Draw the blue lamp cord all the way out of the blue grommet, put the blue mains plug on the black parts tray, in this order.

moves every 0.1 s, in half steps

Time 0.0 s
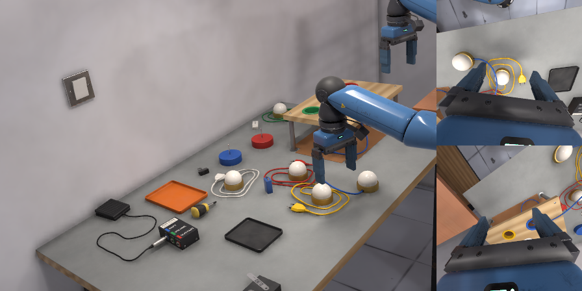C524 R620625624500600500412500452094e672591569 L553665543500600500412500452094e608618486

hold
B502501500
B507503502
B513506504
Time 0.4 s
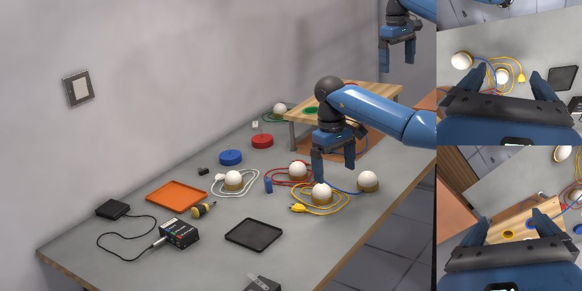C524 R618625625500600500413500451094e671591570 L551664543500600500413500451094e607618487

L497502502 B518508505
R493504504 B523510506
B527512507
B529513507
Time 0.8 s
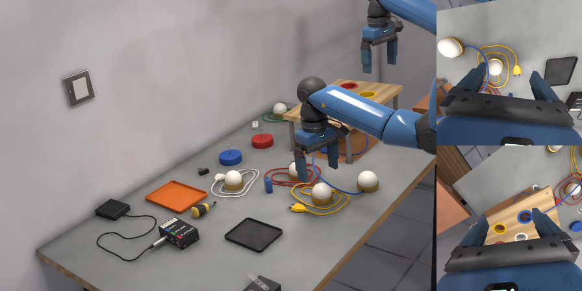C524 R607625630500600500413500450094e661591577 L542664548500600500413500450094e598618492

B530513507
B529513508
B526512507
B522510506
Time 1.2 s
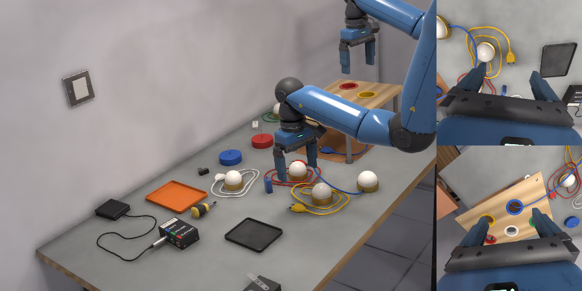C524 R591625638500600500415500448094e647591584 L528665554500600500415500448094e586618498

B517507504
B512505503
hold
hold
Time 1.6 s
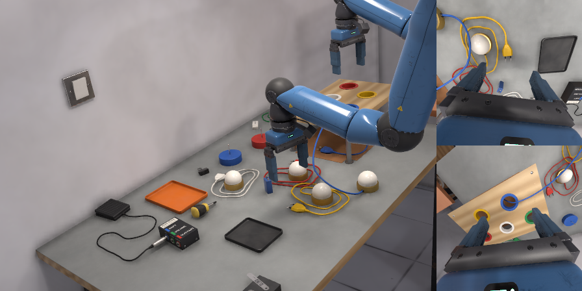C524 R586626640500600500415500447094e642591588 L523665555500600500415500447094e581618501

hold
hold
hold
hold
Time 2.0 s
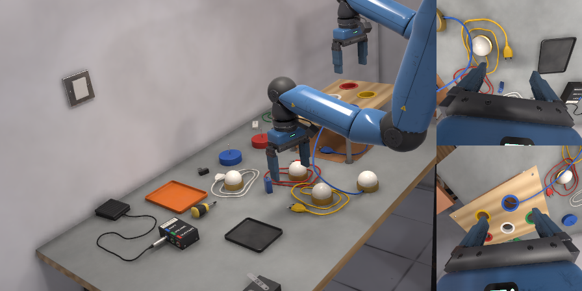C524 R587625639500600500415500447094e642591588 L524664555500600500415500447094e582618501

R495504503507504508466 L501486513509514499471
R494508501513510513500 L506470522517526502500
R495516496506518506500 L509462523520530502500
R496522493494528497500 L509462523522530501500
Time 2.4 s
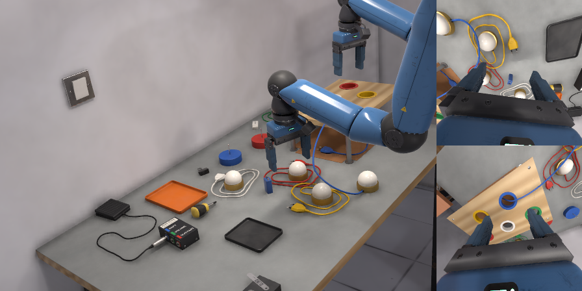C524 R585628640496600504410498457069e644594585 L525658559500599512407505464087e582618500

R493528492491534493500 L508462525522530501500
R491532493493536492500 L506464526520530502500
R488534495495536496500 L506466526520532502500
R488534495497538499500 L506468526521532500500
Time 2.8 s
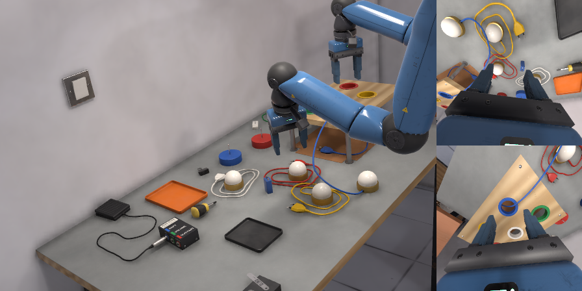C524 R583635638501600500401500483060e642592586 L527650565504596527401507489065e583618499

R491532493500538500500 L508472525521530500500
R491530493501538502500 L511476523522530501500
R489528493501538502500 L511480523522530501500
R489524493500538500500 L510482524520530502500
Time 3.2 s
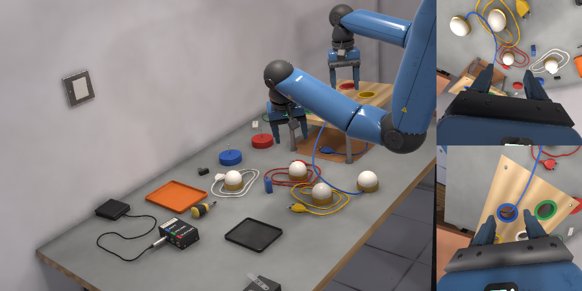C524 R581642637500600500401500513060e641592585 L529645571511591540401507513065e581618499

R488518495500538500500 L510482524520530502500
R488516495500536500500 L510484524522530501500
R490516494500536500500 L509484523522530501500
R490514494501538502500 L509482520519530501500
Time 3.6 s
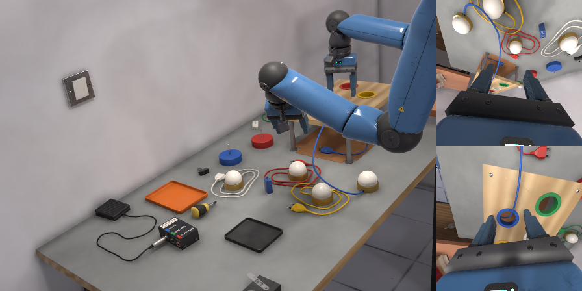C524 R578646636500600500409500541060e640591585 L531642576521584550407501537065e580617500

R491512493501538502500 L507488512512518500500
R490514494500538500500
R490514494500538500500
R490512494500534500500
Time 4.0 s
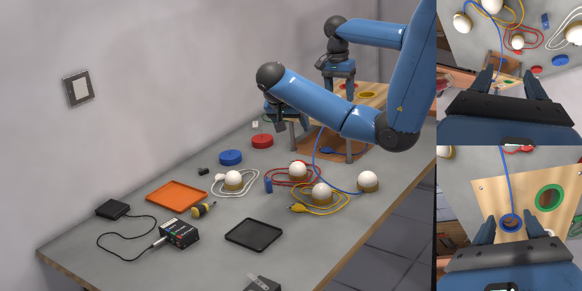C524 R576649635500600500424500565060e638591584 L532641577524582552409500541065e578617500

R494508497500520500500
hold
hold
R502498499500500500500
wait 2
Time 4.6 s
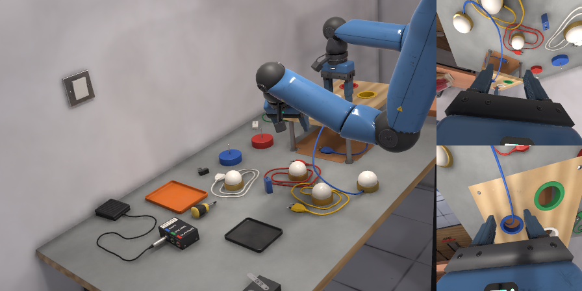C524 R576650634500600500428500570060e638590584 L532641577524582552409500541065e578617500

R500500500
R498514501500500500462
R494536506
R494546506
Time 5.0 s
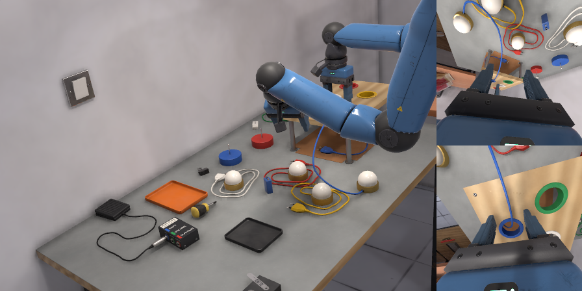C524 R575653635500600500428500570060e637589585 L532641577524582552409500541065e578617500

R498542504501498502500
R499528503
hold
hold
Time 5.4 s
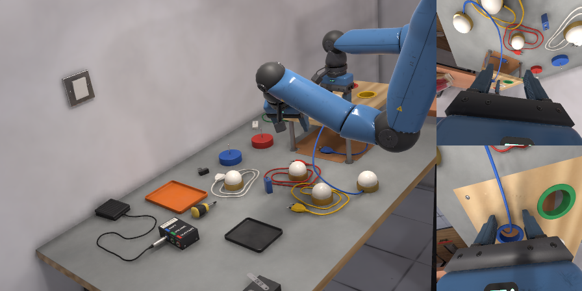C524 R575660636500600500428500569048e636587586 L532641577524582552409500541065e578617500

hold
hold
hold
hold
R500500500500500500478
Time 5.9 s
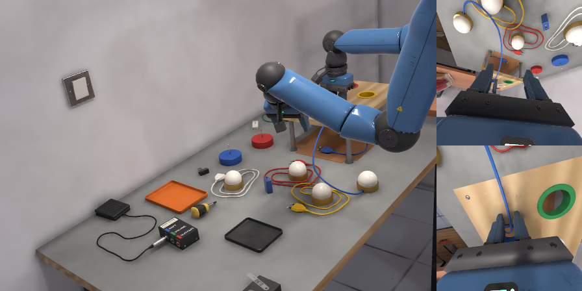C524 R575660636500600500428500569022e636588586 L532641577524582552409500541065e578617500

hold
L500498500
hold
hold
hold
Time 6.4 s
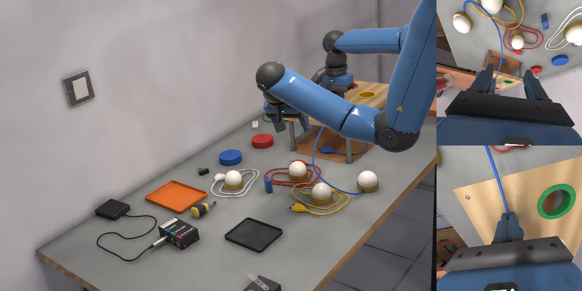C524 R575660636500600500428500569004e636587586 L532641577524582552409500541065e578617500

hold
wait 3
R503476498512492497500
R506450494525484495500
R508440493529480494500
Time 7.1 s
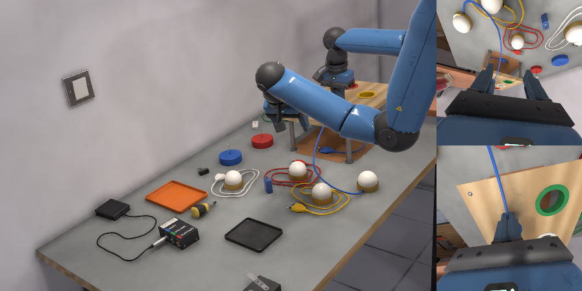C524 R575655635501600509424495564004e638593581 L532641577524582552409500541065e578617500

R509438492531480493500
R508442490530480492500
R508448490530480492500
R510454489530480492500
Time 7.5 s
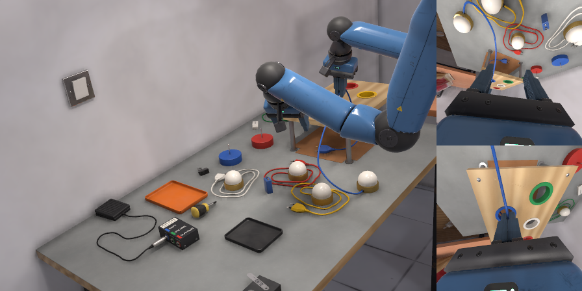C524 R577642633502595532414485549004e642600572 L532641577524582552409500541065e578617500

R511458487531480493500
R510460485531478493500
R510462482531478493500 L504498502501502502500
R509460481529480494500 L517496525507506500500
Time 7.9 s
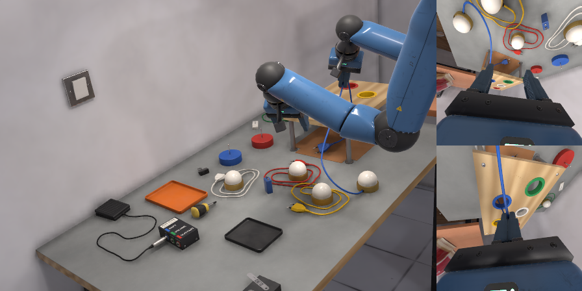C524 R579633630500585553407481530004e647607564 L532641577524582552409500542065e578617500

R510460482529480494500 L532494551514512501500
R509460483531480493500 L543490570518516503500
R509462483531480493500 L549488580520518502500
R509460483531480493500 L552488581522518501500
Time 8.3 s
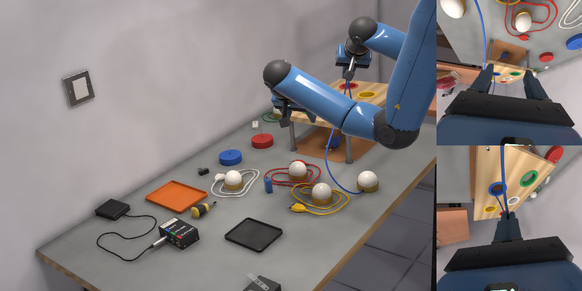C524 R581624626494571571403480511004e654612556 L541639591529575559414493551065e579617504

R508458482531480493500 L552488581524518502500
R507458480529480494500 L552488581524520502500
R508458479529480494500 L553488578522520501500
R508458479531480493500 L553492571520516502500
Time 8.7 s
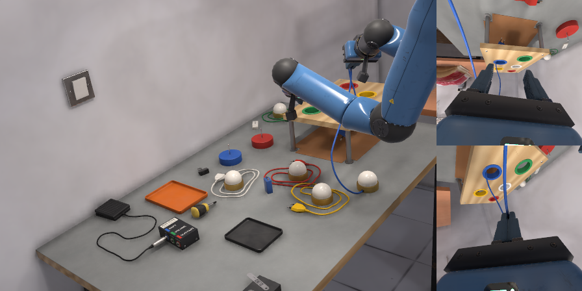C524 R583615622484554583402485491004e662616551 L552637609538565566423483561065e579615509

R508460479531480493500 L555496563517514502500
R508458479531480493500 L558500556517514502500
R508458479530480496500 L558502552517514502500
R506460478529480494500 L559506549514512501500
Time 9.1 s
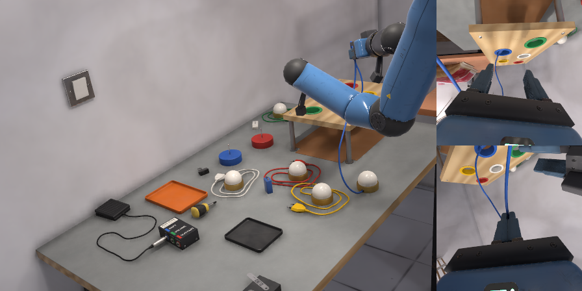C524 R584606617473535590404494473004e671619546 L565637622544557569430474567065e581614514

R505464481525482495500 L558504547514512501500
R503478489515490498500 L550504542514510501500
L541504534512508500500
L523502519
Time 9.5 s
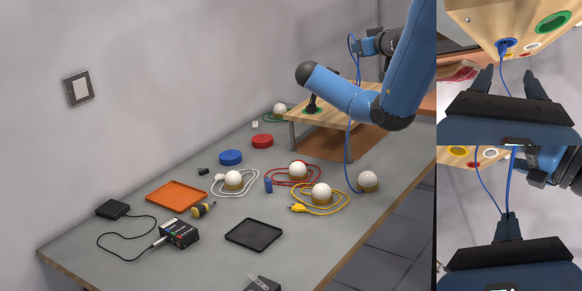C524 R585601614466525591406500465004e676620545 L575638630549551571435467569065e583613518

hold
hold
hold
hold
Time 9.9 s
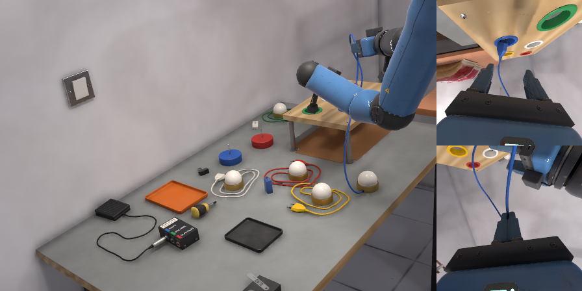C524 R585601615466525591406499465004e676620545 L577638632550550571436466569065e583613519

L502500499
hold
R503500501502498499500 L502500499
hold
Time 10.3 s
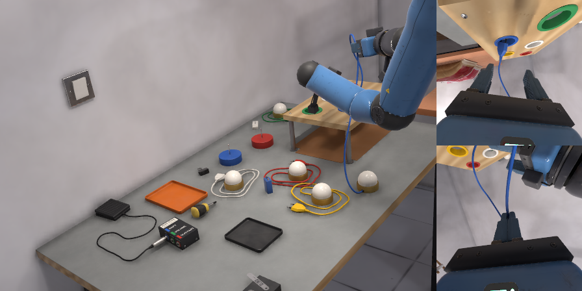C524 R585601615466524591406500465004e676620545 L577638632550550571436466569065e583613518

hold
hold
hold
L527514514501502502471
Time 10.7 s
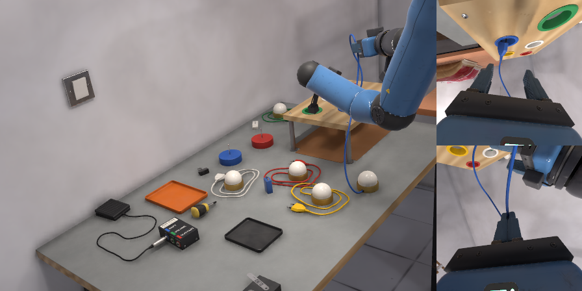C524 R585601615466524591406500465004e677620545 L577638632550550571436466569065e583613518

L551528528
L559534533501502502500
L554532533
L546530531
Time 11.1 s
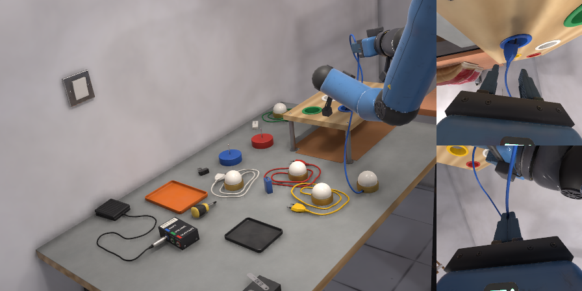C524 R585601615466524591406500465004e676620545 L590646639551550570437465570037e586612522

L534524526
R499498498 L518514515
hold
L500500500
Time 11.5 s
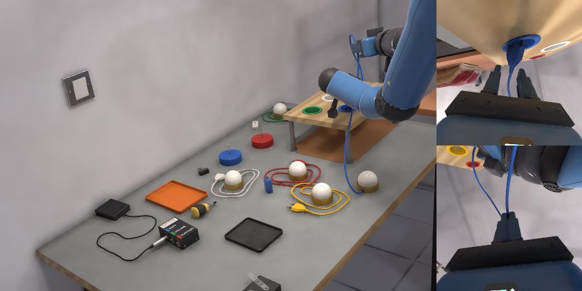C524 R585601614466524591406500465004e676620545 L594649642550550570437465570036e587611525

hold
L502498499500500500464
hold
hold
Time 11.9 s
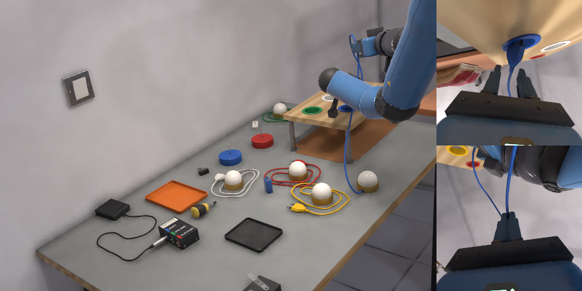C524 R585601614466524591406500465004e676620545 L594649642550550570437465570036e587611525

hold
hold
hold
hold
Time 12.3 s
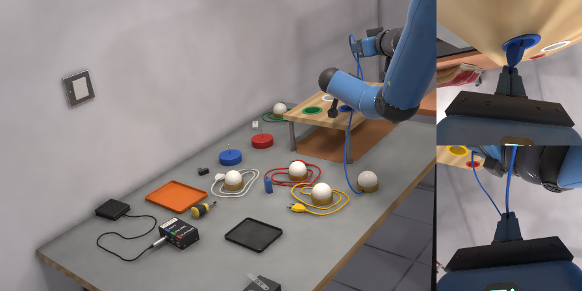C524 R585601614466524591406500465004e676620545 L594649642550550570437465570006e587611525

hold
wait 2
L491474501
L480450498498498501500
L455454482494496501500
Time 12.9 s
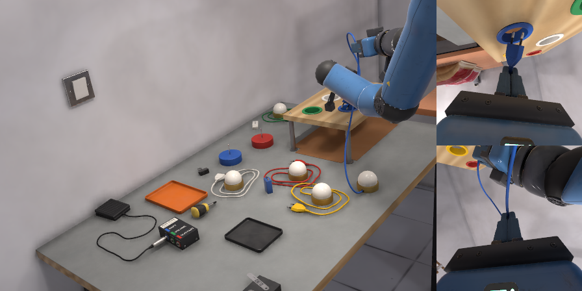C524 R585601615466524591406500465004e676620545 L592643642550551570437465569006e587611525

L433472465491494501500
L416488456491492501500
L408498450489490502500
L406502446488490500500
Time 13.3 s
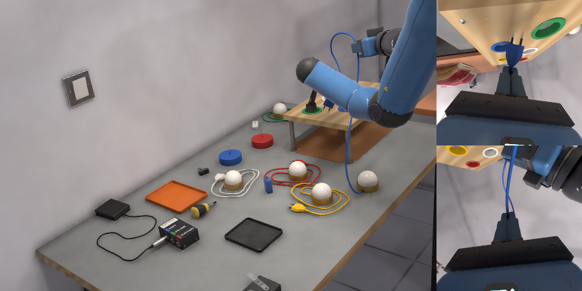C524 R585601614466524591407500464004e676620545 L571640632544557569432471567006e582612520

L409502447488490500500
L411502443487488501500
L413502435483486503500
L421502426480484502500
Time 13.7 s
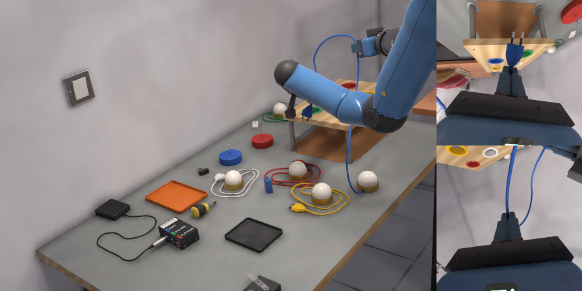C524 R585601615466524591407500464004e676620545 L554640620538564567427476564006e577613516

R496500500498502501500 L431502418478480502500
R473508502492502498500 L436504410476478503500
R448516503485502495500 L437504409474480504500
R432522503480504493500 L437504409473480502500
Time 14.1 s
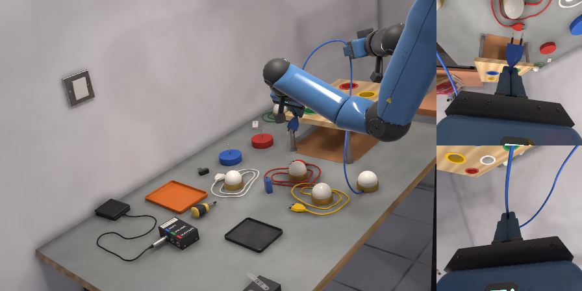C524 R579603615467530590406500466004e670618546 L539641601527575560418485555006e576615509

R426524504479504492500 L436504410473478502500
R424524505479504492500 L436504410475478501500
R428522503478504494500 L440502414476480503500
R438518501481502495500 L453500428479484503500
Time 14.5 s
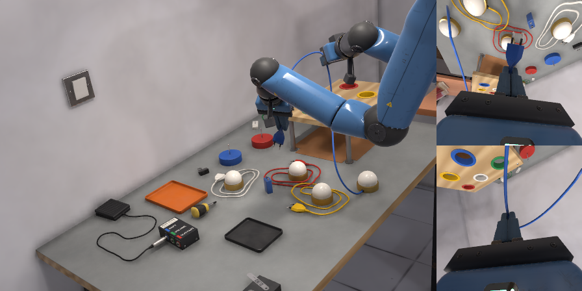C524 R561609616473548584405500470004e651611550 L524641579516587547409494542006e574615505

R450514502485502495500 L467500448485488502500
R473508502491502496500 L484500472491494501500
hold
hold
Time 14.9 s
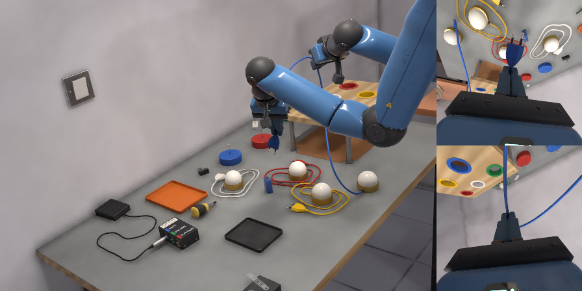C524 R556611616475553581404500471004e644607552 L520642574514589543408496538006e573615504

hold
R502498499
hold
R499498498 L497500499
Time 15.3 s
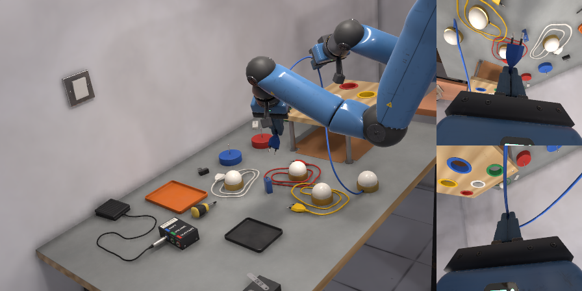C524 R556611616475553581404500470004e644607552 L520642574514589543408496539006e573615504

R497500499
hold
L500498500
R502498499
hold
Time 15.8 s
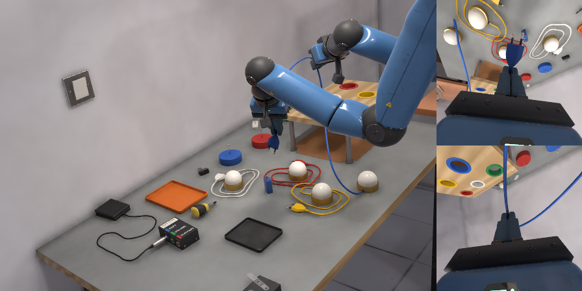C524 R556611616475553581404500470004e644607552 L520641574514589543408496539006e573615504

R502500499500500500540
R500500500500500500540
R500498500500500500540
R500498500500500500540
R500500500500500500535
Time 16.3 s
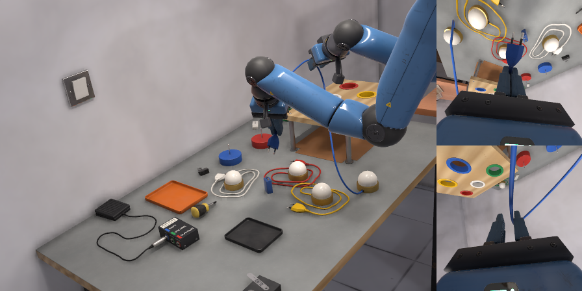C524 R556611616475553581404500470030e644607552 L520641574514589543408496539006e573615504

hold
hold
R502498499
hold
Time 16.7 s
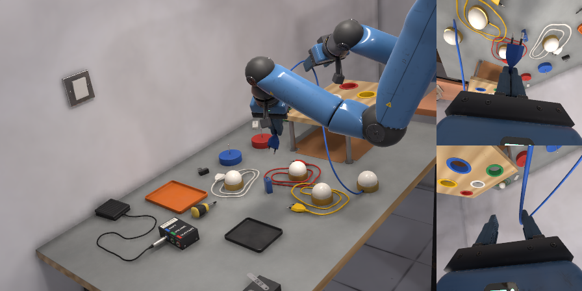C524 R556611616475553581404500470050e644607552 L520641574514589543408496539006e573615504

hold
R505492488 L487502489496494500500
R511478468 L462508471485486502500
R521472457497494499500 L443510459478480502500
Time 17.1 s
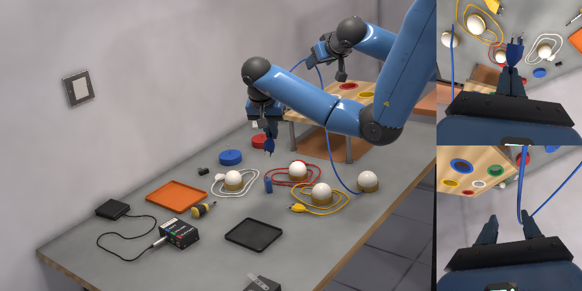C524 R557608612474553581405500470050e644607551 L514643570510592537405498532006e571614505

R530476459492486495500 L434512451473476502500
R538488478489480490500 L432512447472476503500
R539502500486476488500 L433512449472476503500
R543506519486476488500 L430518444470472504500
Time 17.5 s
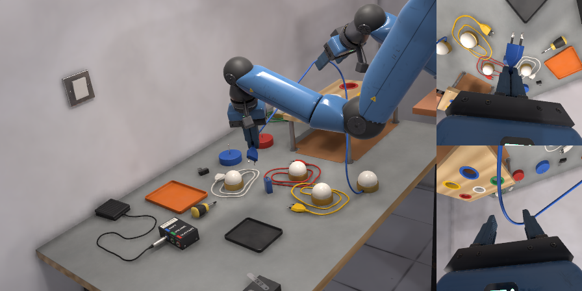C524 R564607606465563569412504452054e650611550 L500645560505598520401502516006e563610508

R549500529488480488500 L427530434466470506500
R548504523486478488500 L442542437473476505500
R553500527486480488500 L459564434478482506500
R561492533489484490500 L468582426482484508500
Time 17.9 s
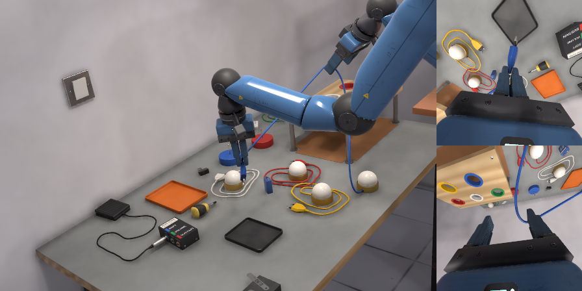C524 R570612607459576550428506431083e655613554 L493653551505600507400504504010e558608508

R565490536490486492500 L474590425484486509500
R495492499502506503481 L501484509501502502500
hold
R494488497502510508500
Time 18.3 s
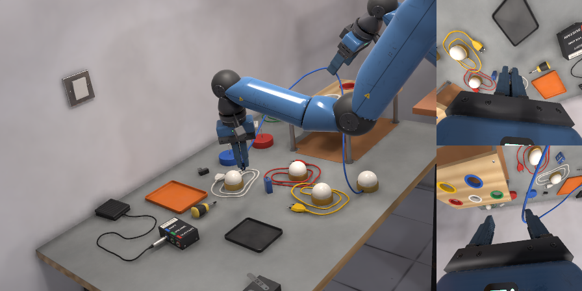C524 R570612606459577549429507429067e655613555 L493652552505600508400505505008e558608508

hold
hold
R502498499
L502498499500500500500
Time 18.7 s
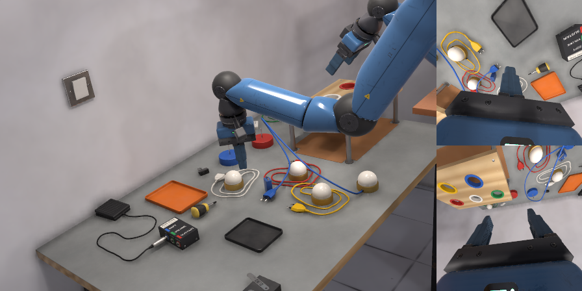C524 R571611607459576550428506431075e656613555 L493653551504600507400504504000e559608508

hold
hold
hold
L504512511505514501540
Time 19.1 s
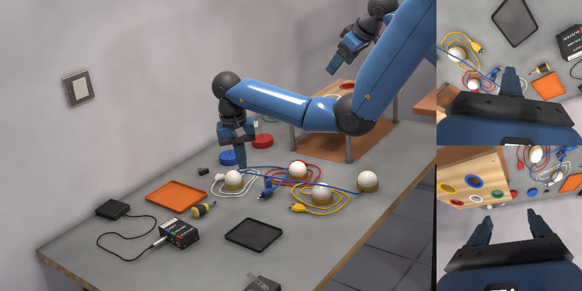C524 R570611607459576550428506431075e656613555 L493653551504600507400504506000e559608508

L511526523509530504540
L515530526512534505540
L514530524512534505540
L512530525511534503540
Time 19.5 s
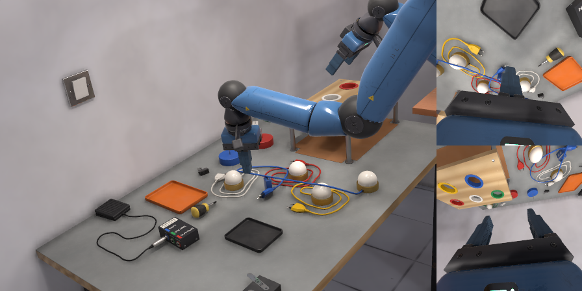C524 R571611607459576550428506431075e656613555 L496659556504599513404500528000e561609507

L512530525511536503540
L512528525512536505540
L514530524512534505540
L514528524512534505540
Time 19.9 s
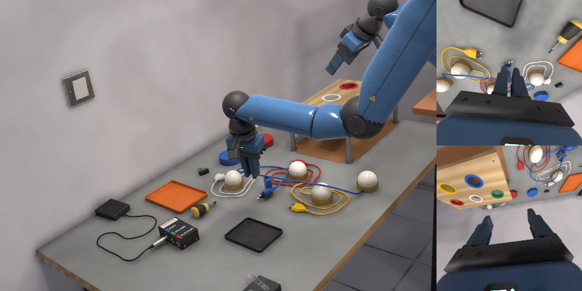C524 R570611607459576550428506431075e656613555 L499667562507597521417494555020e563610507

L514528524512534505529
L514528524511534503500
L512530525511534503500
L512528525512534505500
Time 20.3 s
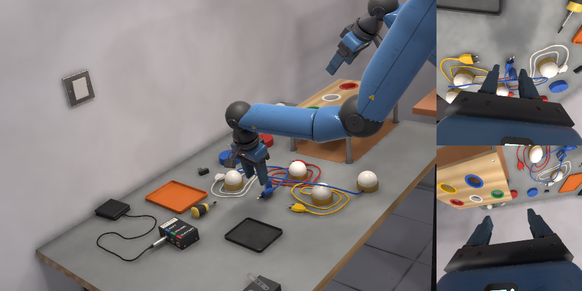C524 R571611607459576550428506431075e656613555 L502673567510596527432487572042e562610508

L512526521512530505500
L507514512506518503500
hold
hold
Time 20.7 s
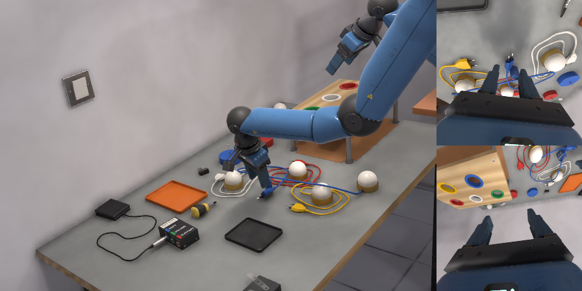C524 R570611607459576550428506431075e656613555 L503676570512595530444482581042e562609509

L502500499
L502504499
L504522507499500498500
L507538512
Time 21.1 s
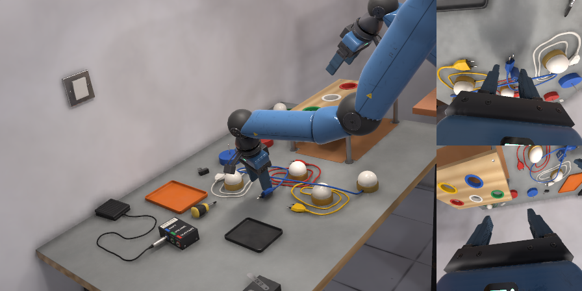C524 R571611607459576550428506431075e656613555 L504680571513595529444483581042e562609510

L508542514
L506540515
L505534513500500500500
L505528509
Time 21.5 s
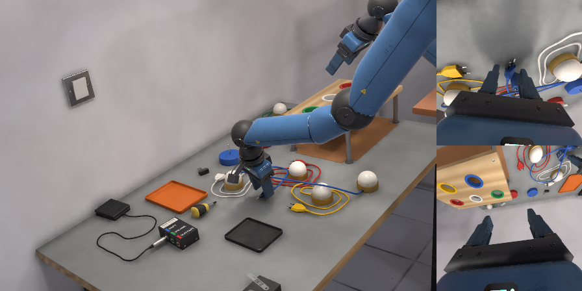C524 R571611607459576550428506431075e656613555 L505688574513595529444483581042e559607513

L504524507500500500500
L503522505
L502512503
hold
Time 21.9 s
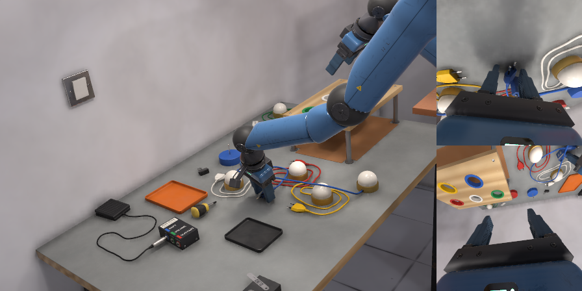C524 R571611607459576550428506431075e656613555 L506692575514595529444483581042e557605515

hold
hold
L500500500500500500460
L500500500500500500460
L500500500500500500460
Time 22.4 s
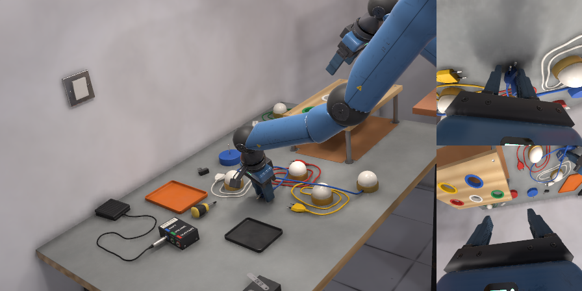C524 R571611607459576550428506431075e656613555 L506692575514595529444483581034e557605515

L500500500500500500466
hold
hold
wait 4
L502482496
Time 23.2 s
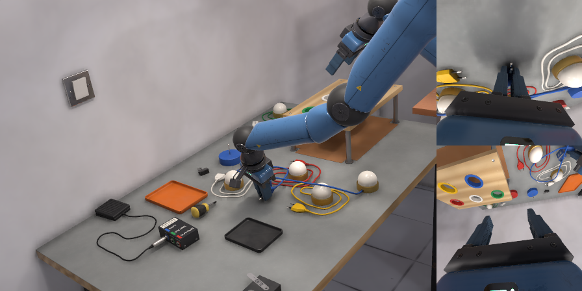C524 R571611607459576550428506431075e656613555 L506692575514595529444483581013e557605515

L504466495
L504458495
L505456497
L503452498
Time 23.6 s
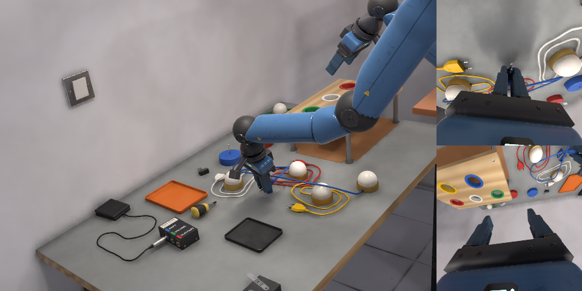C524 R571611607459576550428506431075e656613555 L507684574513595529444483581013e562608512

L502450499
L499448498503500501500
L499444494504498502500
L498436489506496503500
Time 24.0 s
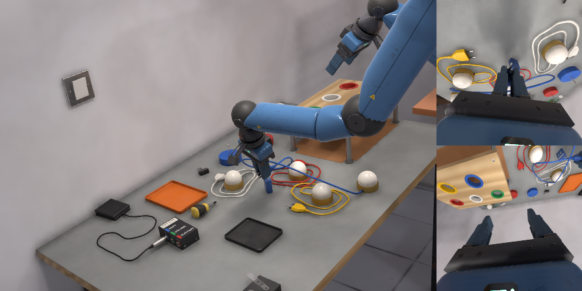C524 R570612607459576550428506431075e656613555 L507672574512594531443481580013e565610509

L496430486508496505500
L495428484509496507500
L498428485510496506500
L497436488509498504500
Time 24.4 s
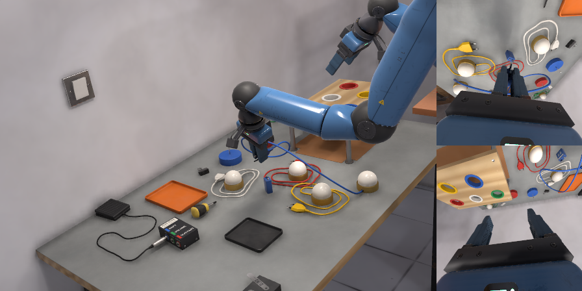C524 R571611607459576550428506431075e656613555 L506656570506593537442473577013e568613505

L497450490506498503500
L499472494504498502500
hold
hold
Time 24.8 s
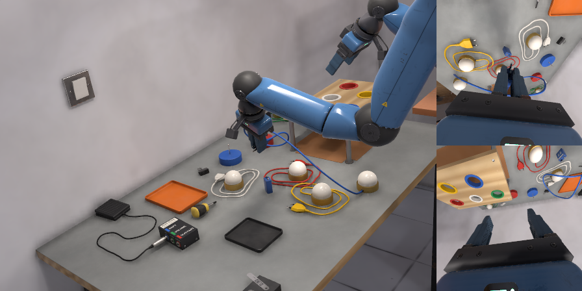C524 R571611607459576550428506431075e656613555 L506649569504591540441469575013e569614504

hold
hold
hold
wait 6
L492502475497492499500
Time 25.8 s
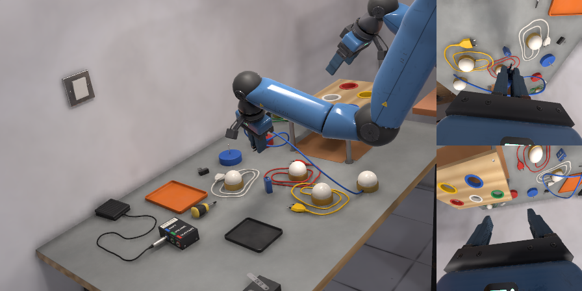C524 R571611607459576550428506431075e656613555 L505650569504591540442470575013e569614504

L483506447496482498500
L480508435495478496500
L481510432494478497500
L481510432495478499500
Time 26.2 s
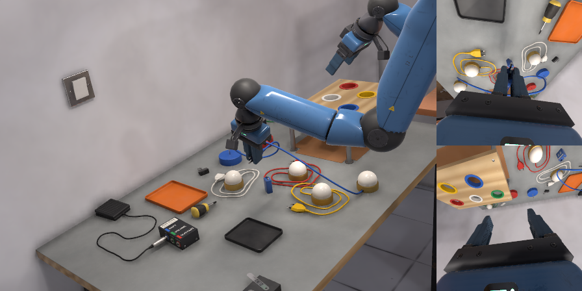C524 R571611607459576550428506431075e656613555 L501652554499593537429474565013e571615499

L482512434494478497500
L480516438494478497500
L478522443494478497500
L480534449495478499500
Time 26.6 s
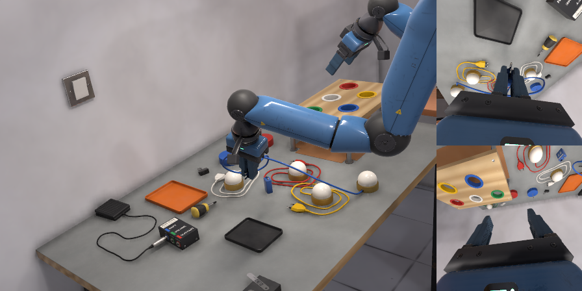C524 R571611607459576550428506431075e656613555 L497655542496594533419478555013e572616495

L479544457495480499500
L479548461495482499500
L479548464495482499500
L481546467495484499500
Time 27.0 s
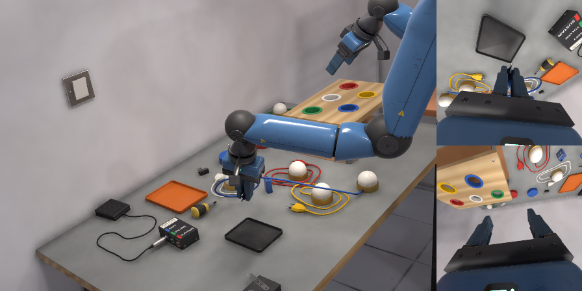C524 R571611607459576550428506431075e656613555 L491667533493596528411482542013e572616493

L482538473495486499500
L491520484497490499500
hold
hold
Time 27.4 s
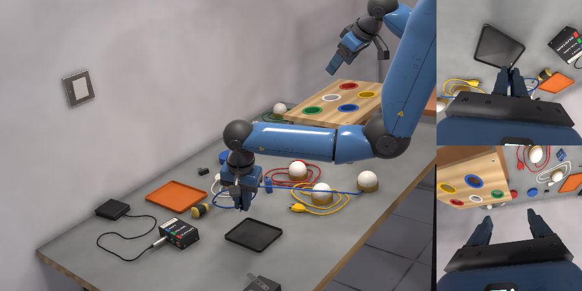C524 R570611607459576550428506431075e656613555 L489671530492596526409483537013e571616493

hold
hold
L500500500
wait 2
L502522496500498500500
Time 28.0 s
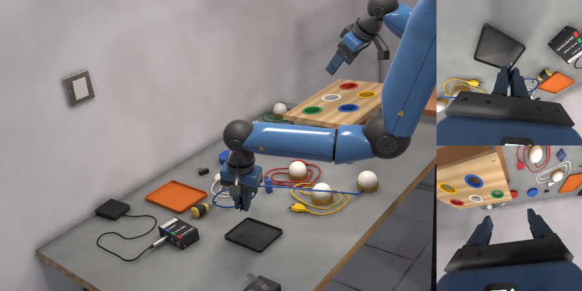C524 R570611607459576550428506431075e656613555 L490671530492596526409483537013e571616493

L506548494500496500500
L508558493500496500500
L505556492501494502500
L503550494
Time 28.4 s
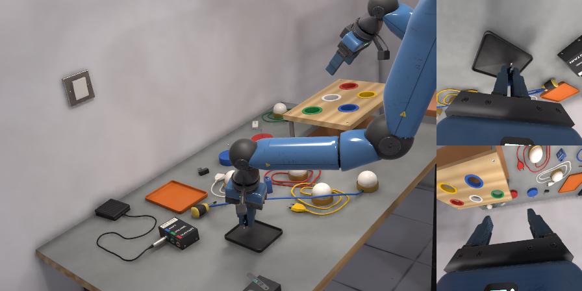C524 R571611607459576550428506431075e656613555 L491684528491596526407483534013e572616492

L502542496
L502532499500498500500
L502524499
L502512499
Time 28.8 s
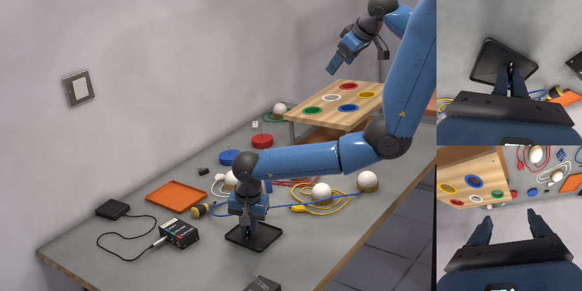C524 R571611607459576550428506431075e656613555 L491691528491596526407483533013e572616492

hold
L500500500
L500500500
L500500500500500500526
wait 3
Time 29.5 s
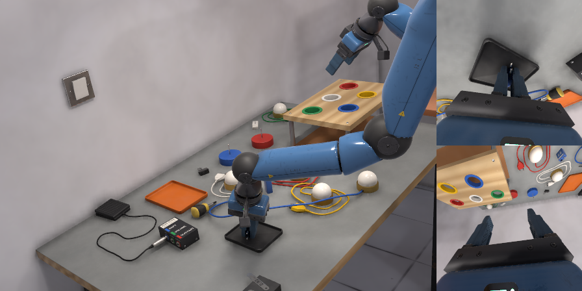C524 R571611607459576550428506431075e656613555 L491691528491596526407483533013e571616492

hold
hold
hold
hold
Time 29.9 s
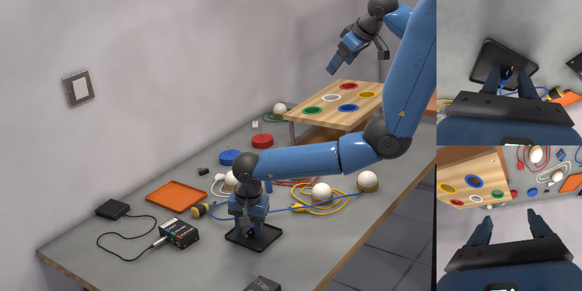C524 R571611607459576550428506431075e656613555 L491691528491596526407482533039e571616492

hold
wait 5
L500496500
L499476498
L499456498
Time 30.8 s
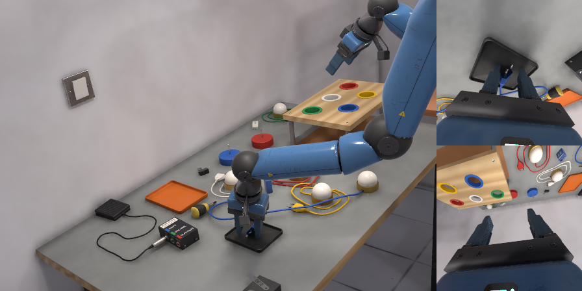C524 R571611607459576550428506431075e656613555 L491690528491596526407483533039e572616492

L497444495
L493440492
L488430488
L484422484
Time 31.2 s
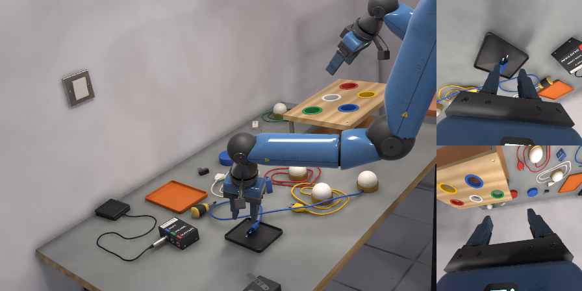C524 R571611607459576550428506431075e656613555 L490675526491596526407482533039e572617491

L481420479
L481424479
L485438483
L488454488
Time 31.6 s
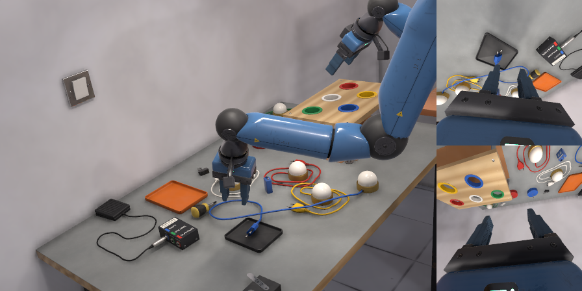C524 R571611607459576550428506431075e656613555 L486659522491596526407482533039e568615491

L493476492
hold
hold
hold
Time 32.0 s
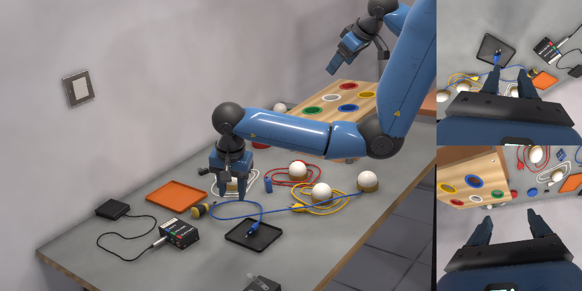C524 R571611607459576550428506431075e656613555 L485656521491596526407483533039e567615491

hold
hold
hold
hold
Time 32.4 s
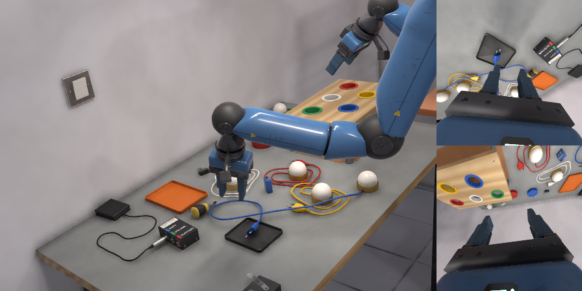C524 R571611607459576550428506431075e656613555 L485656521491596526407483533039e567615491

hold
hold
hold
hold
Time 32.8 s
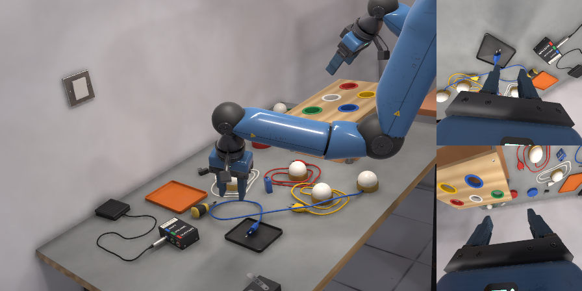C524 R571611607459576550428506431075e656613555 L485656521491596526407483533039e567615491

done
